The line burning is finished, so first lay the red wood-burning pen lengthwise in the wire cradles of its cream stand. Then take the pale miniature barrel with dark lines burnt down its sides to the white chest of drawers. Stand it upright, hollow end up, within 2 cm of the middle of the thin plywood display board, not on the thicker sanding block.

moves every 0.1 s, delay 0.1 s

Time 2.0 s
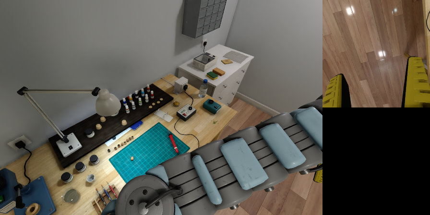C547 R607629301500600500431500572092e552567285

hold
B502500505
B508500517
B515500533
B521499548
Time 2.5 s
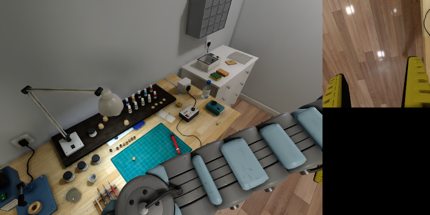C547 R607629301500600500431500572092e553567283

B526498559
B529498566
B529496567
B527494563
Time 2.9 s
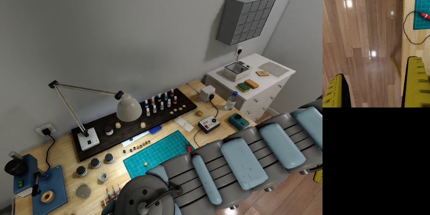C546 R607629301500600500431500572092e554567281

B524494555
B518495543
B511496529
B505498512
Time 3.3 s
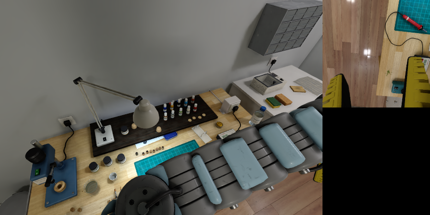C546 R607629301500600500431500572092e553567283

hold
hold
hold
hold
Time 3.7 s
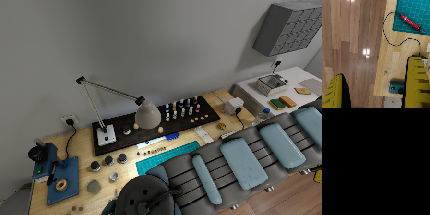C547 R607629301500600500431500572092e553567285

hold
R500503500e500503500
R500509500e500509500
R500515500e500515500
R500520500e500521500
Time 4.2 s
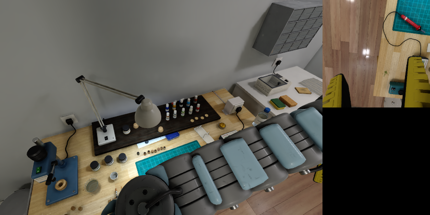C546 R607629301500600500431500572092e552566285

R500525500e500524500
R500526499e499523499
R500524500e499522499
R500523500e500523500
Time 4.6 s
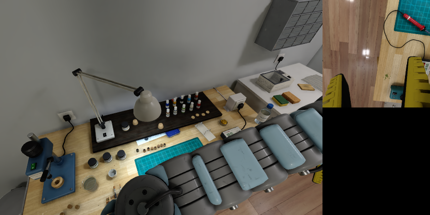C546 R607631301500600500431500572092e553566285

R500522500e500522500
R500520500e500521500
R500520501e500522500
R500521500e500522500
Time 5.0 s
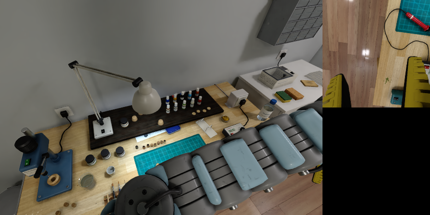C546 R607630301500600500431500572092e552566285

R500522500e500522500
R500522500e500522500
R500521500e500521500
R500517500e500519500
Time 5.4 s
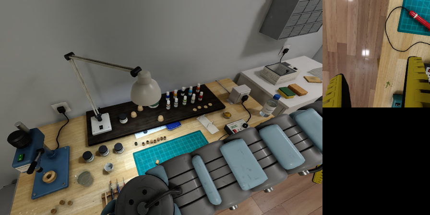C547 R607631301500600500431500572092e552566285

R500511500e501513500
Re500505500
hold
hold
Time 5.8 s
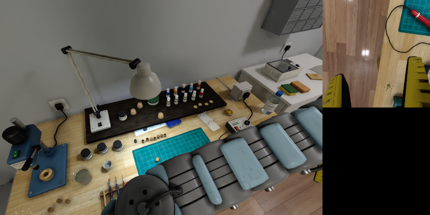C547 R607629301500600500431500572092e552566285

hold
hold
R495506507499497500460e498510506
R489513514498494501460e493516511
R480521523497490502460
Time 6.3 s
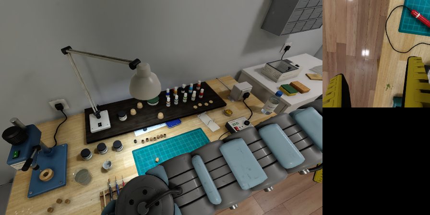C546 R607629301500600500430500572092e552568286

R475527530496486502468
R469533533495484502500
R465536533495483502500
R463536531495483502500
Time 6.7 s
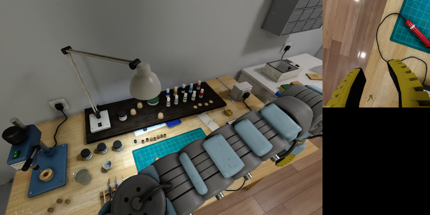C546 R597640312498600494419502558043e545576295

R462536529495483502500
R460537525495483502500
R458537521495483503500
R459534518495484503500
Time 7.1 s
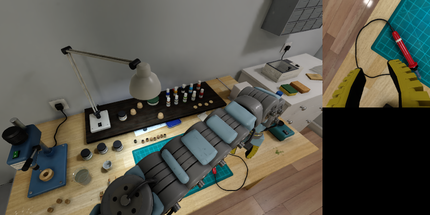C546 R581656326497599484406503534043e534585305

R464529515496486502500
R473521510497489502500e481507511
R483514505498493501500
R493507503
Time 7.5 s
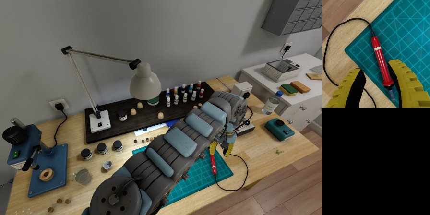C547 R562672333498597475400500510043e523592312

hold
hold
hold
R501506501500499500495
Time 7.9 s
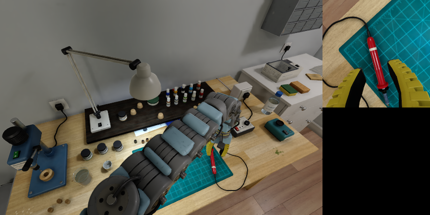C546 R560674334498597475400500508043e522593313

R501514503
R502522504
R503527504500500501500
R503526503
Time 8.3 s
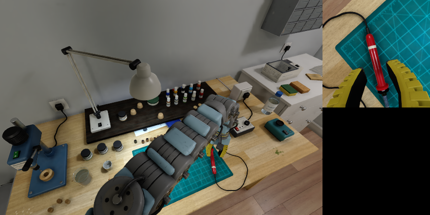C546 R561679335499597475400500507039e524597314

R501521502
R500516501
R500512500
R501507500
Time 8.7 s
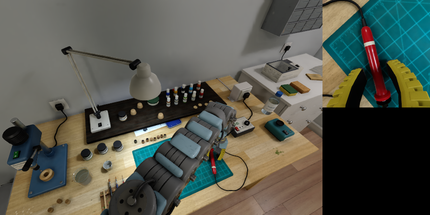C546 R561689336498597474400499507039e527604315

hold
hold
hold
R500500500500500500461
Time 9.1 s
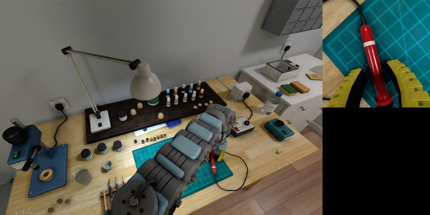C547 R561691336498597475400499507039e527606314

hold
hold
hold
hold
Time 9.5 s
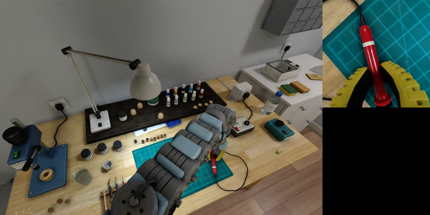C546 R561691336498597475400499507016e527605314

hold
R500496500
R500487500
R500479502501504499500
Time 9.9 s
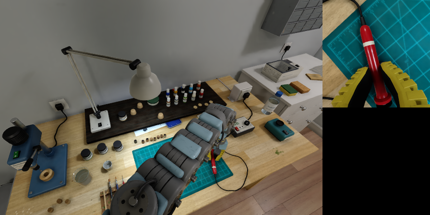C546 R561691336498597475400499507014e527605314

R499474505502510498500
R497476509503517497500
R497483513504523497500
R497490514504527497500
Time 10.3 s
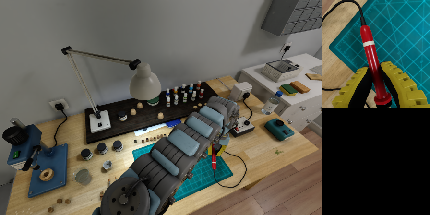C546 R561680339497598479402502522014e525597314

R497493514504529497500
R496493515505529497500
R496493515505529498500
R496494515504530499500
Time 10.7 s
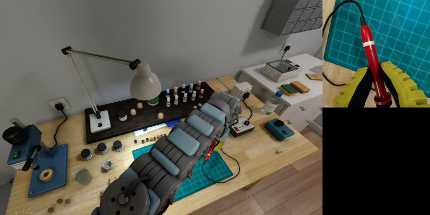C547 R560676344495599486417504556014e525595314

R497494514504530499500
R497494515505530500500
R497494515504530500500
R498494515504530501500
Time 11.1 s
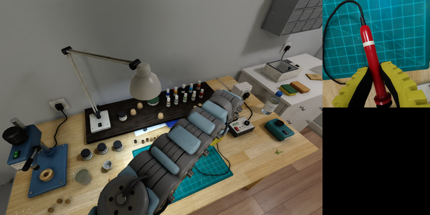C547 R558673352492600497457499590014e526592314

R497495516504530502500
R498495515504530502500
R498495514504530503500
R497497514504530504500
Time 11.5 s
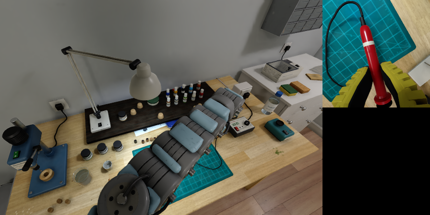C547 R557671359490599506502494600014e526589314

R498498514503530505500e502502499
R497498514503530505500
R498498513503529506500e498506498
R498498514503529507500
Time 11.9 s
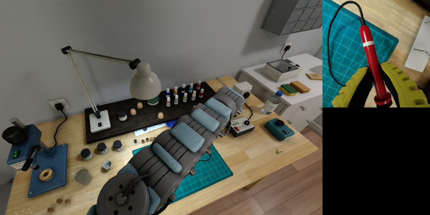C547 R555669365489598516547491588014e527588314

R498500513502529507500
R498498514503527507500e499501499
R499499511502524506500
R500500507501519505500
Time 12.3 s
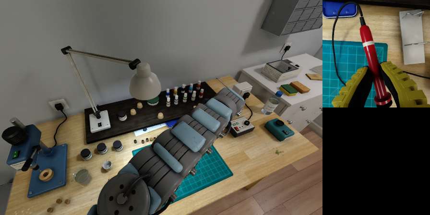C546 R554669371487596524578495563014e527590313

R500498507501513504500
R500499503501507502500
hold
Re497508499
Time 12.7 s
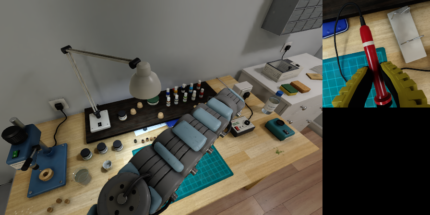C547 R554668374487595529591500540014e528588313

R500499501
hold
hold
hold
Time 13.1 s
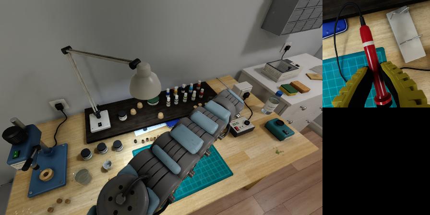C547 R554669374487595529592500540014e527591313

hold
R500500500
B506497502
B518492507
B531487514
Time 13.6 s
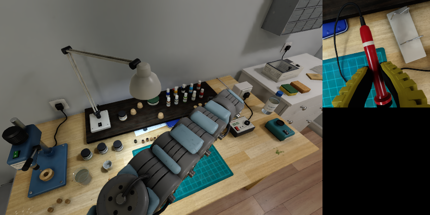C547 R554669374487595529591500540014e527591313

B542482518
B549479521
B551477522
B547477520
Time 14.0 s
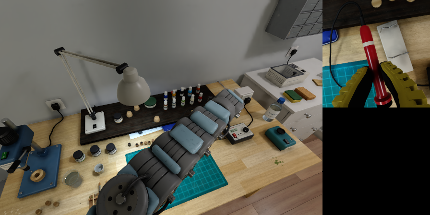C547 R554669374488595529591500540014e527591313

B539481517
B527486512
B513493506
hold
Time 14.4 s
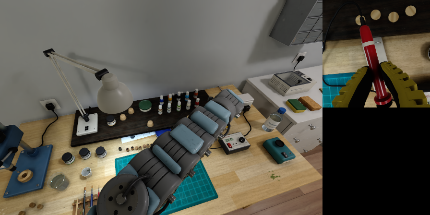C546 R554668374487595529591500541014e527591313

hold
hold
hold
hold
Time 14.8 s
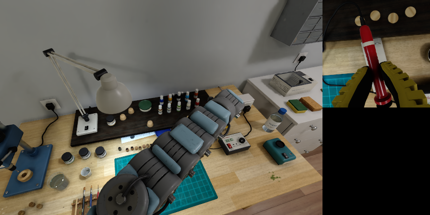C547 R554669374487595529591500540014e527591313

hold
R500501500
R499508500499500500500
R498517500498501499500
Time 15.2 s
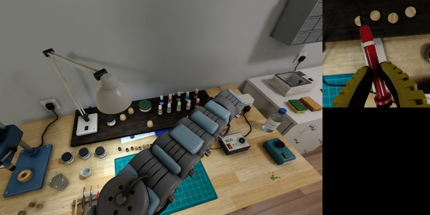C547 R554669374487595529591500540014e527591313

R497523499497501499500
R497525499497501499500
R499521499
R501514498
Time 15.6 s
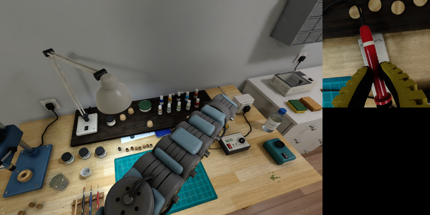C546 R553679373489596525592501539014e527597315

R502506496
R502501494
hold
hold
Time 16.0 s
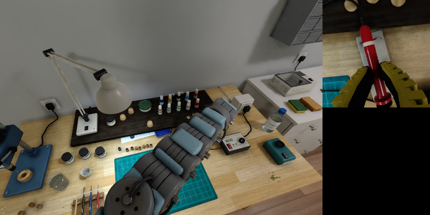C547 R554682372489596525592500539014e527599314

R501500499
hold
hold
hold
R502501495499500499500
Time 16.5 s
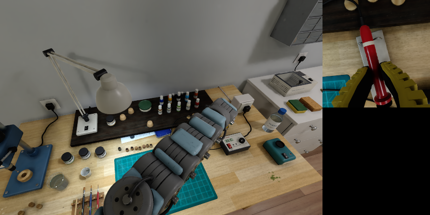C547 R554682371489596525592500539014e527599314

R504501491497500498500
R505502489495500498500
R505502489493500497500
R504503490493500497500
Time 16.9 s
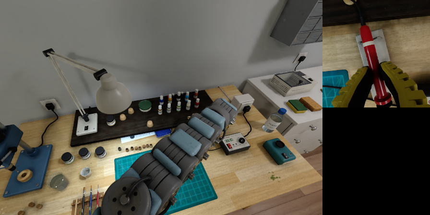C546 R555682368491597521592500539014e526599314

R502503493494500498500
hold
hold
hold
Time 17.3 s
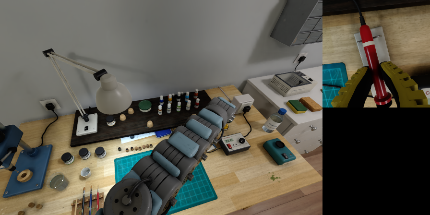C546 R557683365494599514592500539014e525601314

R500502500
R500502501499500499531
hold
hold
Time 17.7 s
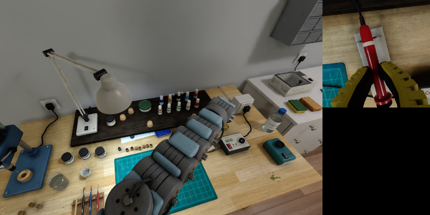C546 R557683366494599514592500539019e525601315

R500500500
R500499500
R500491500e498498500
R499481499
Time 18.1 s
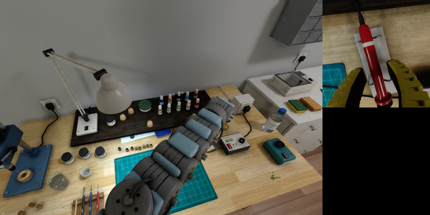C547 R556683366495599513592500539041e525601315

R496472497498503500500
R492469494497508500500
R484482491495515500500
R475500487493522500500
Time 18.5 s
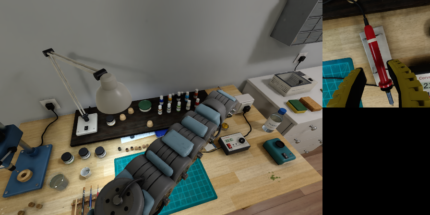C546 R555672364496599512594500534041e521595314

R467514481491527500500
R462522477491529499500
R463525477491526499500
R467525480492522499500
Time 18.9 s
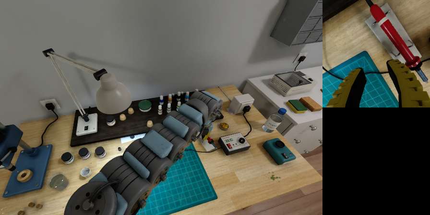C546 R541676356498600502600502495041e507596313

R477518486494517499500
R484511491497511499500
R494505496498505499500
R497502498
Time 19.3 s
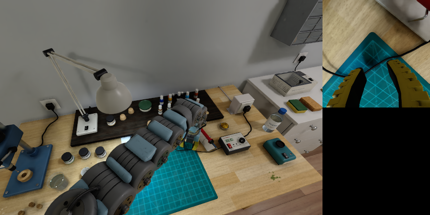C546 R530685349499600494595499469041e497600312

hold
hold
B499500500
B495502499
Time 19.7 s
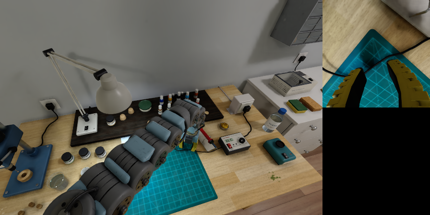C547 R530685349499600492595498468041e497600312

R500500500 B487507497
B477513496
B468518494
B460522493
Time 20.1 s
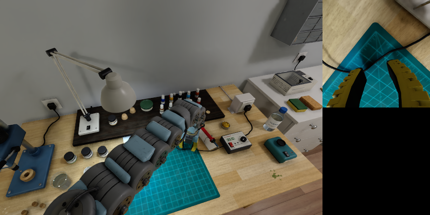C546 R530685349499600492595498468041e497600312

B453525491
B448527490
B444528490
B442529489
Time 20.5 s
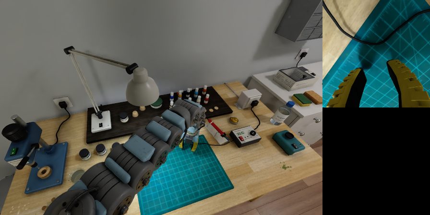C547 R530685349499600492595499468041e497600312

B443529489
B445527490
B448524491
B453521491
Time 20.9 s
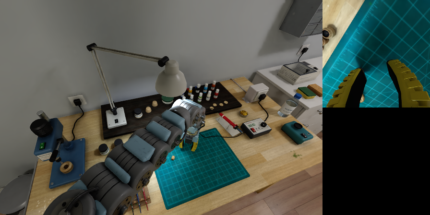C546 R530685349499600492595498468041e497600312

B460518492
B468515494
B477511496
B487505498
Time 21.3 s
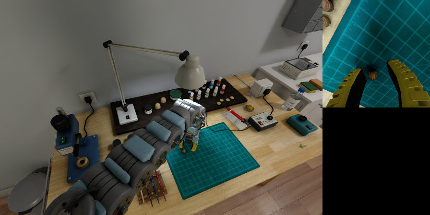C547 R530685349499600492595498468041e497600312

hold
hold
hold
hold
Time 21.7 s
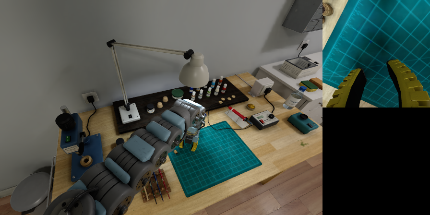C547 R530685349499600492595498468041e497600312

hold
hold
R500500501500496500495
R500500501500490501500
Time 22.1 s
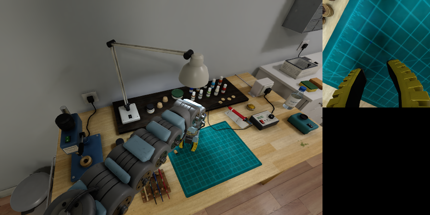C546 R530685349499600492595498468041e497600312

R500499502501483502500
R500499503501477502500
R500499504501470503500
R500499505502463503500
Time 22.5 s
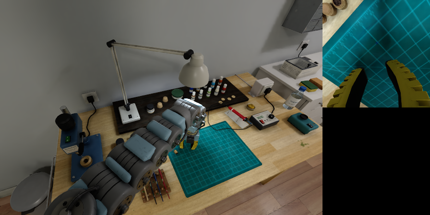C547 R530685350499600493600501493037e497600312

R501498506502458503500
R499498506502453504500
R500498507502451504500
R500499507503451503500
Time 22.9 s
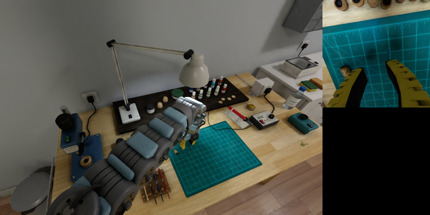C546 R530684353498600495584505554037e499598314

R500499506503451503500e503498502
R501499506503451503500e504500502
R501499507503451502500
R501498507503451502500
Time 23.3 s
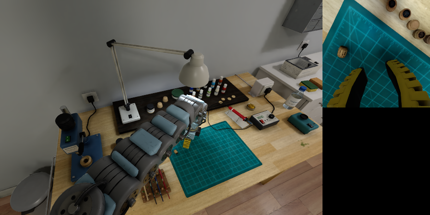C547 R530683356496600497524504597037e500597315

R502498507504451502500
R503498508504451501500
R502497508504451500500
R502497508504451500500
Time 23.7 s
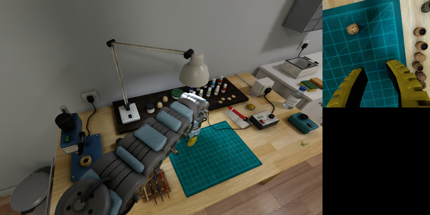C547 R531682359496600499450499587037e503594317

R503499506504451500500
R504499506504452500500
R503497507504453500500e505495501
R503497506504455499500e503500501
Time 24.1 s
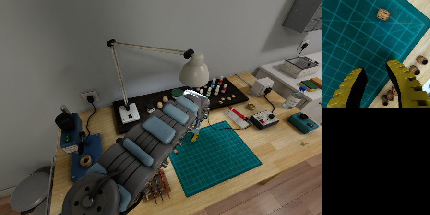C547 R532682362496600502404495529037e507589319

R501500505503458499500e499506501
R503498506503461499500e499503500
R502499504503467498500e497507499
R503498504503474498500e496508498
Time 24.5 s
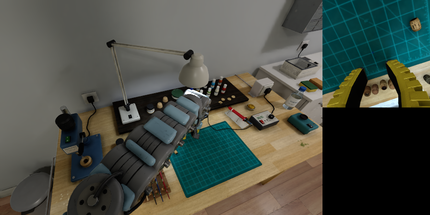C546 R533681364495600504407497464037e508591319

R501500502502481499500e499504499
R501501501501488500500
R501500501500494499500
hold
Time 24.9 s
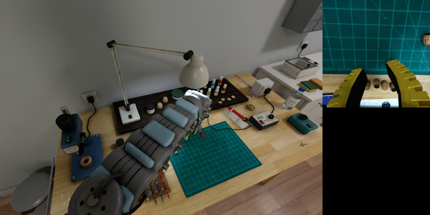C546 R534682366495600505422500438037e507593319

R499500500500500500500
hold
hold
B495503498
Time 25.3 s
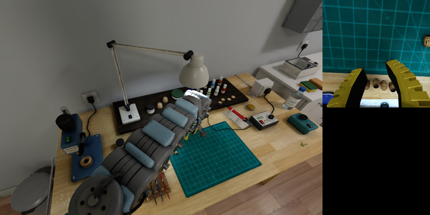C547 R534682366496600505423500437037e507593319

B483508493
B469513488
B458518484
B451520481
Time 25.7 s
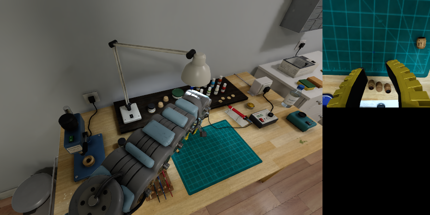C546 R534681366496600505423500437037e507594319

B448520480
B451518481
B459515484
B470511488
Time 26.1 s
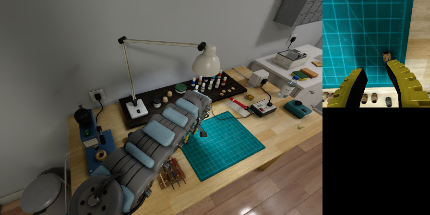C547 R533682366496600505423500437037e507593319

B484505493
hold
hold
hold
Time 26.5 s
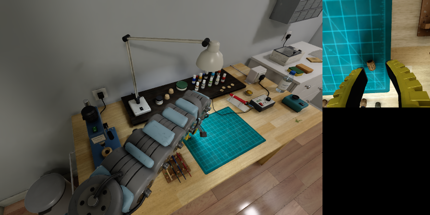C547 R534682365496600505422500437037e507593319

hold
hold
hold
R502506501500500500492
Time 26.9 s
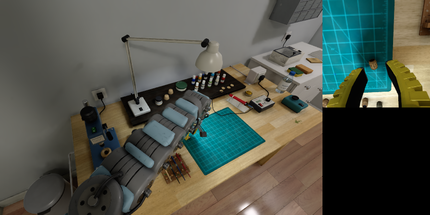C546 R534682366496600505423500437037e507593319

R503512501
R505517500501500501500
R504519501
R503516501
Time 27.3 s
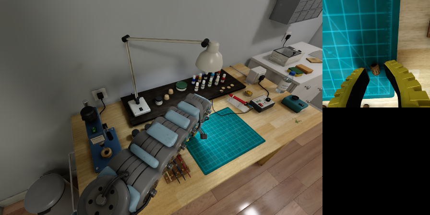C546 R535687366495600505423500437030e509597320

R501511500
R499506500
R500502499501501500500
hold
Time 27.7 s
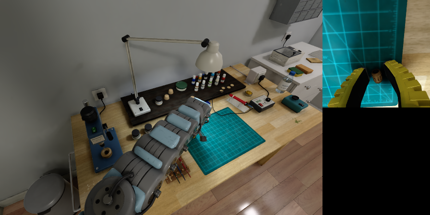C547 R536692366495600506423500437030e511601320

hold
R500501501
R500501501500500500494
R501501501
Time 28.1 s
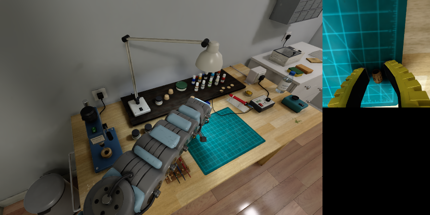C546 R536692366495600506422500437030e511601320

hold
hold
R500500499500500500483
hold
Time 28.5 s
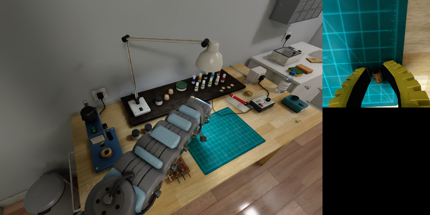C546 R536692367495600506422500437023e511601320

hold
R500501500
R500500500
R500492500500500500496
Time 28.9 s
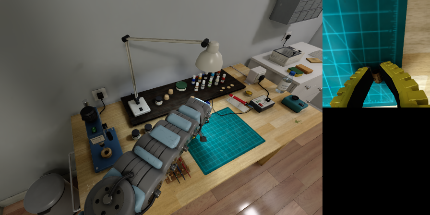C546 R536692366495600506422500437014e511601320

R501483500500502501500
R503479500501509504500
R505481499501516507500
R508484498501522510500
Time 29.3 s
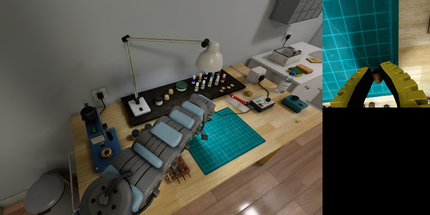C546 R537685366492599508417498445014e512596319

R509486498502525512500
R511488498503527513500e521498486
R511489498503527513500e516504484
R512490498502527513500e517501485
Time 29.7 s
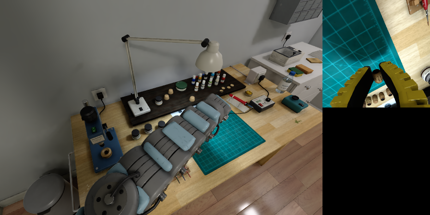C546 R541678365479596518403482481014e521592314

R512490499501527514500e517503486
R513490499501527514500e519501486
R514491499501527514500
R518490501501526514500e521496486
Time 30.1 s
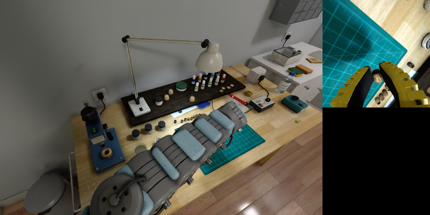C547 R545675365470591529408465516014e528594308

R518492499501526515500e521505485
R518493498501526516500e521501484
R520492499501526515500
R521492499501525515500
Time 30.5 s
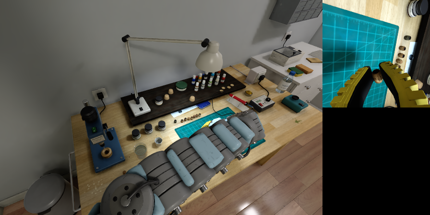C547 R555671365465582545436444552014e538592302

R522492499501525516500e519504485
R525493497501525517500e518509484
R525495496501524517500
R527494496502524517500
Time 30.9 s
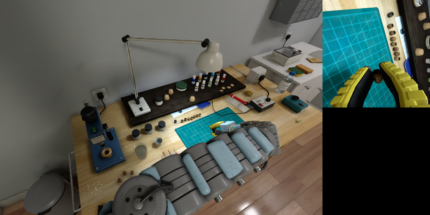C547 R565668364466573559476432569014e547592295

R528493495502524518500
R528496492502524518500
R531496491502524518500
R531496491502523519500
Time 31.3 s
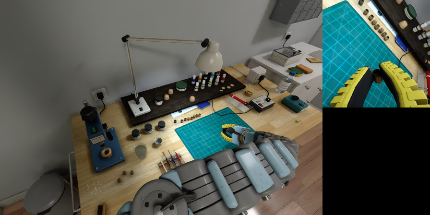C547 R578665361472562573522430568014e557592287

R532496489503523519500e511511482
R533496488504523519500e506514482
R533498486504523520500e511510481
R535498484504522520500
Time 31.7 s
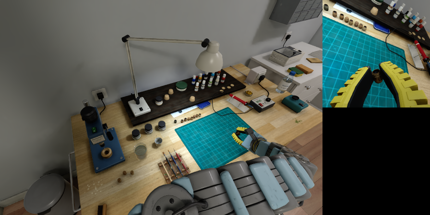C546 R592663356483552584563441550014e563596278

R536497483505522519500
R537498481506522520500
R536498479506521520500e508512482
R536498477507520520500e505513482
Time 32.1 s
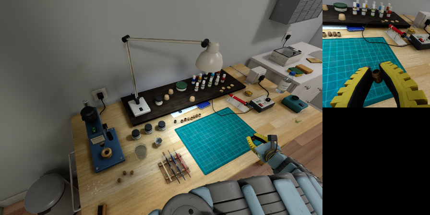C547 R609663348498542591591463519014e570598269

R534498477508520520500e509509481
R534499476507519518500
R527500479506515515500e506505485
R518500485505511511500e500506491
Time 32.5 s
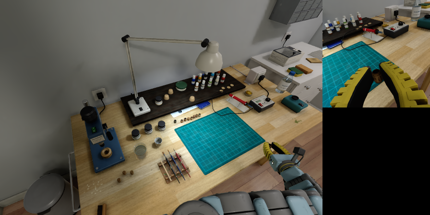C547 R624662338514533593599491489014e574603261

R512500491503507507500e498505496
R506500496501503503500e499504499
hold
hold
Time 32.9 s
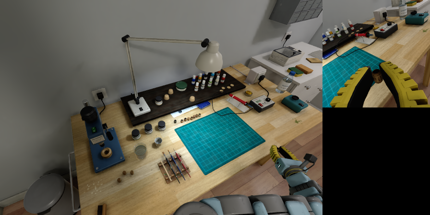C547 R628662334519531593598501480014e575605258

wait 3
B501499500
B503499501
B507499501
B510497502
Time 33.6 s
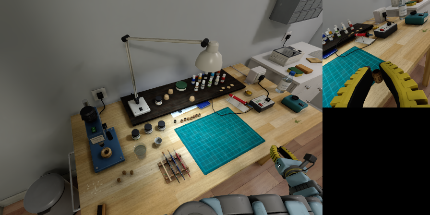C547 R628662334519531593598500480014e574605259

B513495503
B516495504
B519494504
B522493504
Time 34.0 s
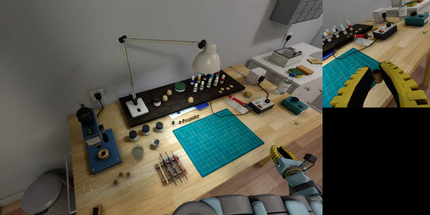C547 R628662334519531593598500480014e575605259

B525492505
B528490506
B531489507
B534489508
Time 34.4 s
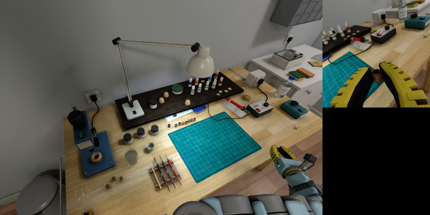C547 R628662334519531593598500480014e575605259

B536488508
B539486508
B542485509
B544483510
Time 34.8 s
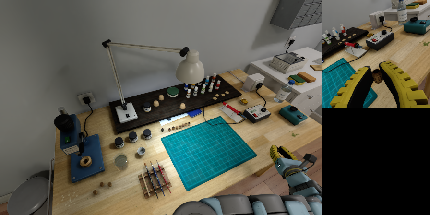C547 R628662334519531593598500480014e575605259

B546482510
B549482510
B551480511
B553478512
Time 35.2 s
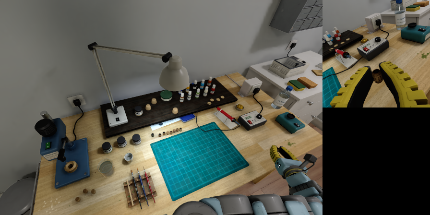C547 R628662334519531593598500480014e577605260

B555477512
B556476512
B558475513
B560473513
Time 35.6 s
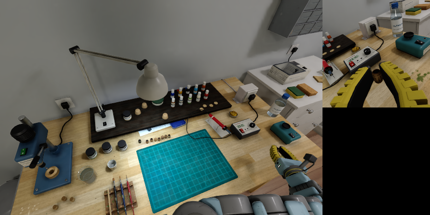C546 R628662334519531593598500480014e575605259

B561472513
B561471513
B562469514
B563468515
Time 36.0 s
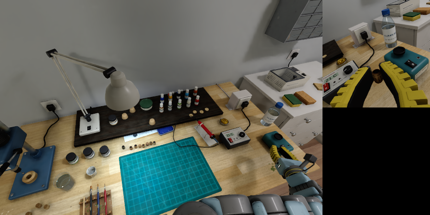C546 R628662334519531593598500480014e575605258

B564468515
B565467514
B564464514
B564463515
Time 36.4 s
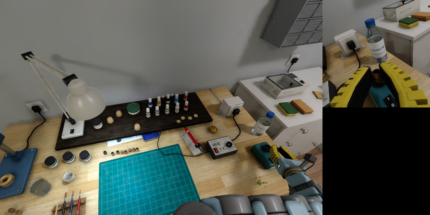C546 R628662334519531593598500480014e575605258

B565464515
B564463515
B563461515
B563461514
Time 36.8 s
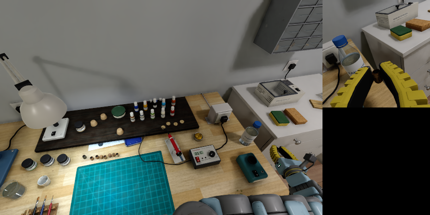C546 R628662334519531593598500480014e574605258

B563460514
B562460515
B560460515
B559459515
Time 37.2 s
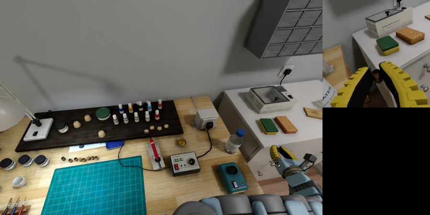C547 R628662334519531593598500480014e578605260

B558459514
B557459514
B555460514
B553460513
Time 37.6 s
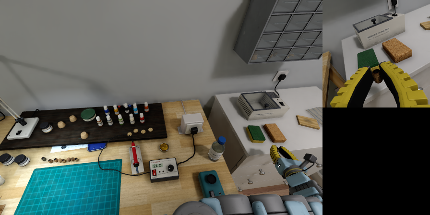C547 R628662334519531593598500480014e574605259

B552460513
B550460513
B548461512
B546463512
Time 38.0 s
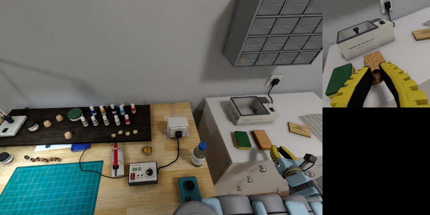C546 R628662334519531593598500480014e574605258

B544463512
B542464511
B540466510
B538467510
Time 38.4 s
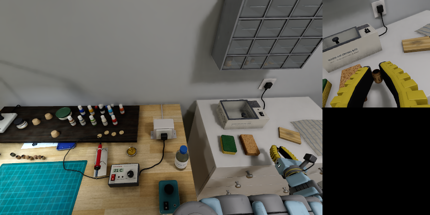C547 R628662334519531593598500480014e574605259

B535468510
B533469509
B531471509
B529474508
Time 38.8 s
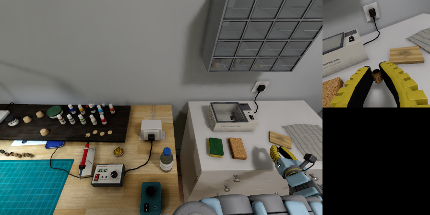C547 R628662334519531593598500480014e574605259

B526475507
B523477507
B522479506
B519481506
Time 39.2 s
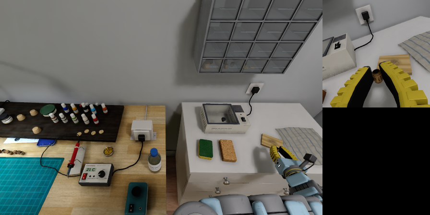C547 R628662334519531593598500480014e574605259

B517483505
B515486504
B512488503
B509490503
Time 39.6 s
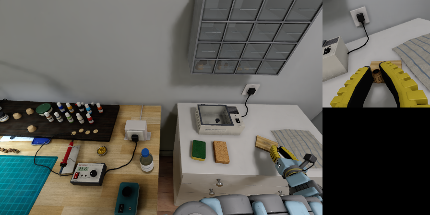C547 R628662334519531593598500480014e574605258

B507492503
B505495502
B503497500
hold
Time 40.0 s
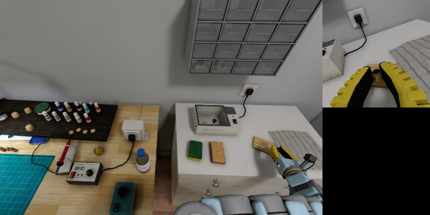C547 R628662334519531593598500480014e574605259

hold
hold
hold
hold
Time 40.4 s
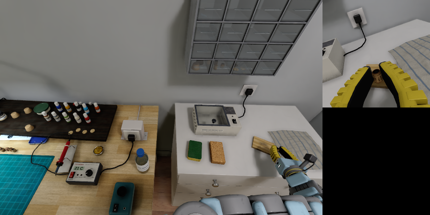C546 R628662334519531593598500480014e575605258

R500501507
R501503516
R501505527
R502507532
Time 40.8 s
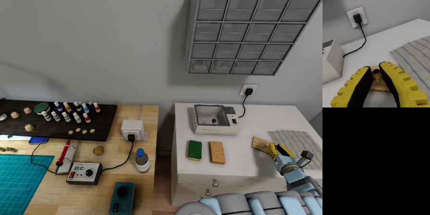C547 R628663339519532593598500480014e575606261

R502515529500501499500
R501524521
R500522511
R500516504
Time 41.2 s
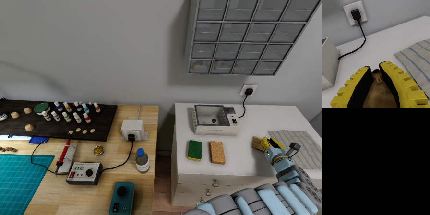C547 R629671351519532593598500480014e574617269

R501506500501501500500
R500502500
hold
hold
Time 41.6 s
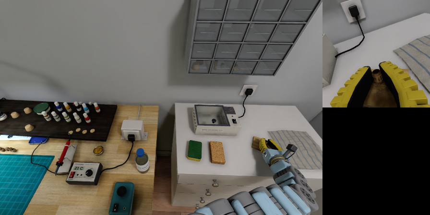C547 R629673351519531593598500480014e573622269

R499503500
R498506500
R498507499
R499505499
hold
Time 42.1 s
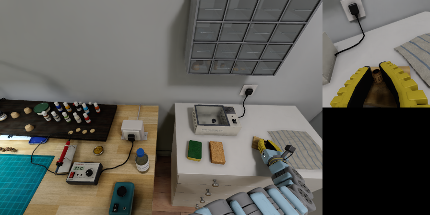C546 R628676351519531593598500479014e572624269

R500501500
hold
hold
hold
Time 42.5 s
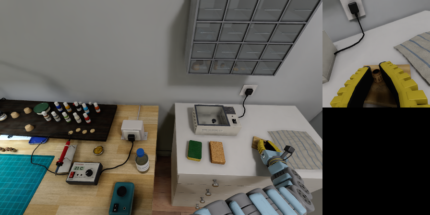C546 R628676351519531593598500479014e572625269

R500502499
hold
R500502499499500500500
hold
hold
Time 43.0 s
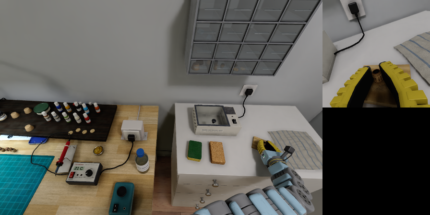C546 R628676351519531593598500480014e572625269

R500502499500500500511
hold
hold
hold
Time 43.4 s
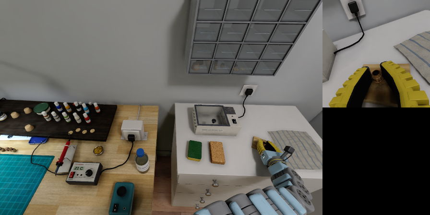C547 R628677350519531593598500480023e572626269

R501498500
R499493494
R498487487500500499508
R495484478
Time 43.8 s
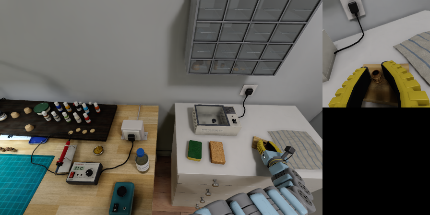C547 R628675349520531593598500479023e572623268

R494484470e496472485
R494487473e496480484
R495493482
R497497491500499501500
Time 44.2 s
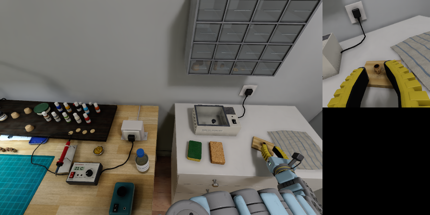C546 R626670339521531593598499479032e571613263

hold
hold
hold
hold
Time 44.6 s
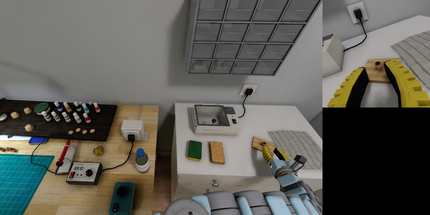C546 R625668336519531593598500480032e571611261

hold
hold
hold
hold
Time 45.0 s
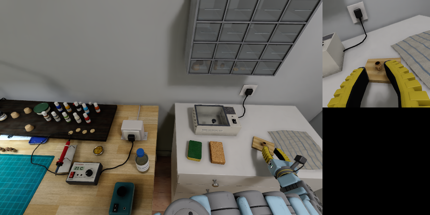C547 R625668336519531593598500480032e571611261

hold
hold
hold
hold
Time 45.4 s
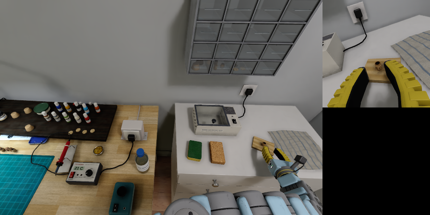C547 R625668336519531593598500480032e571611261

done
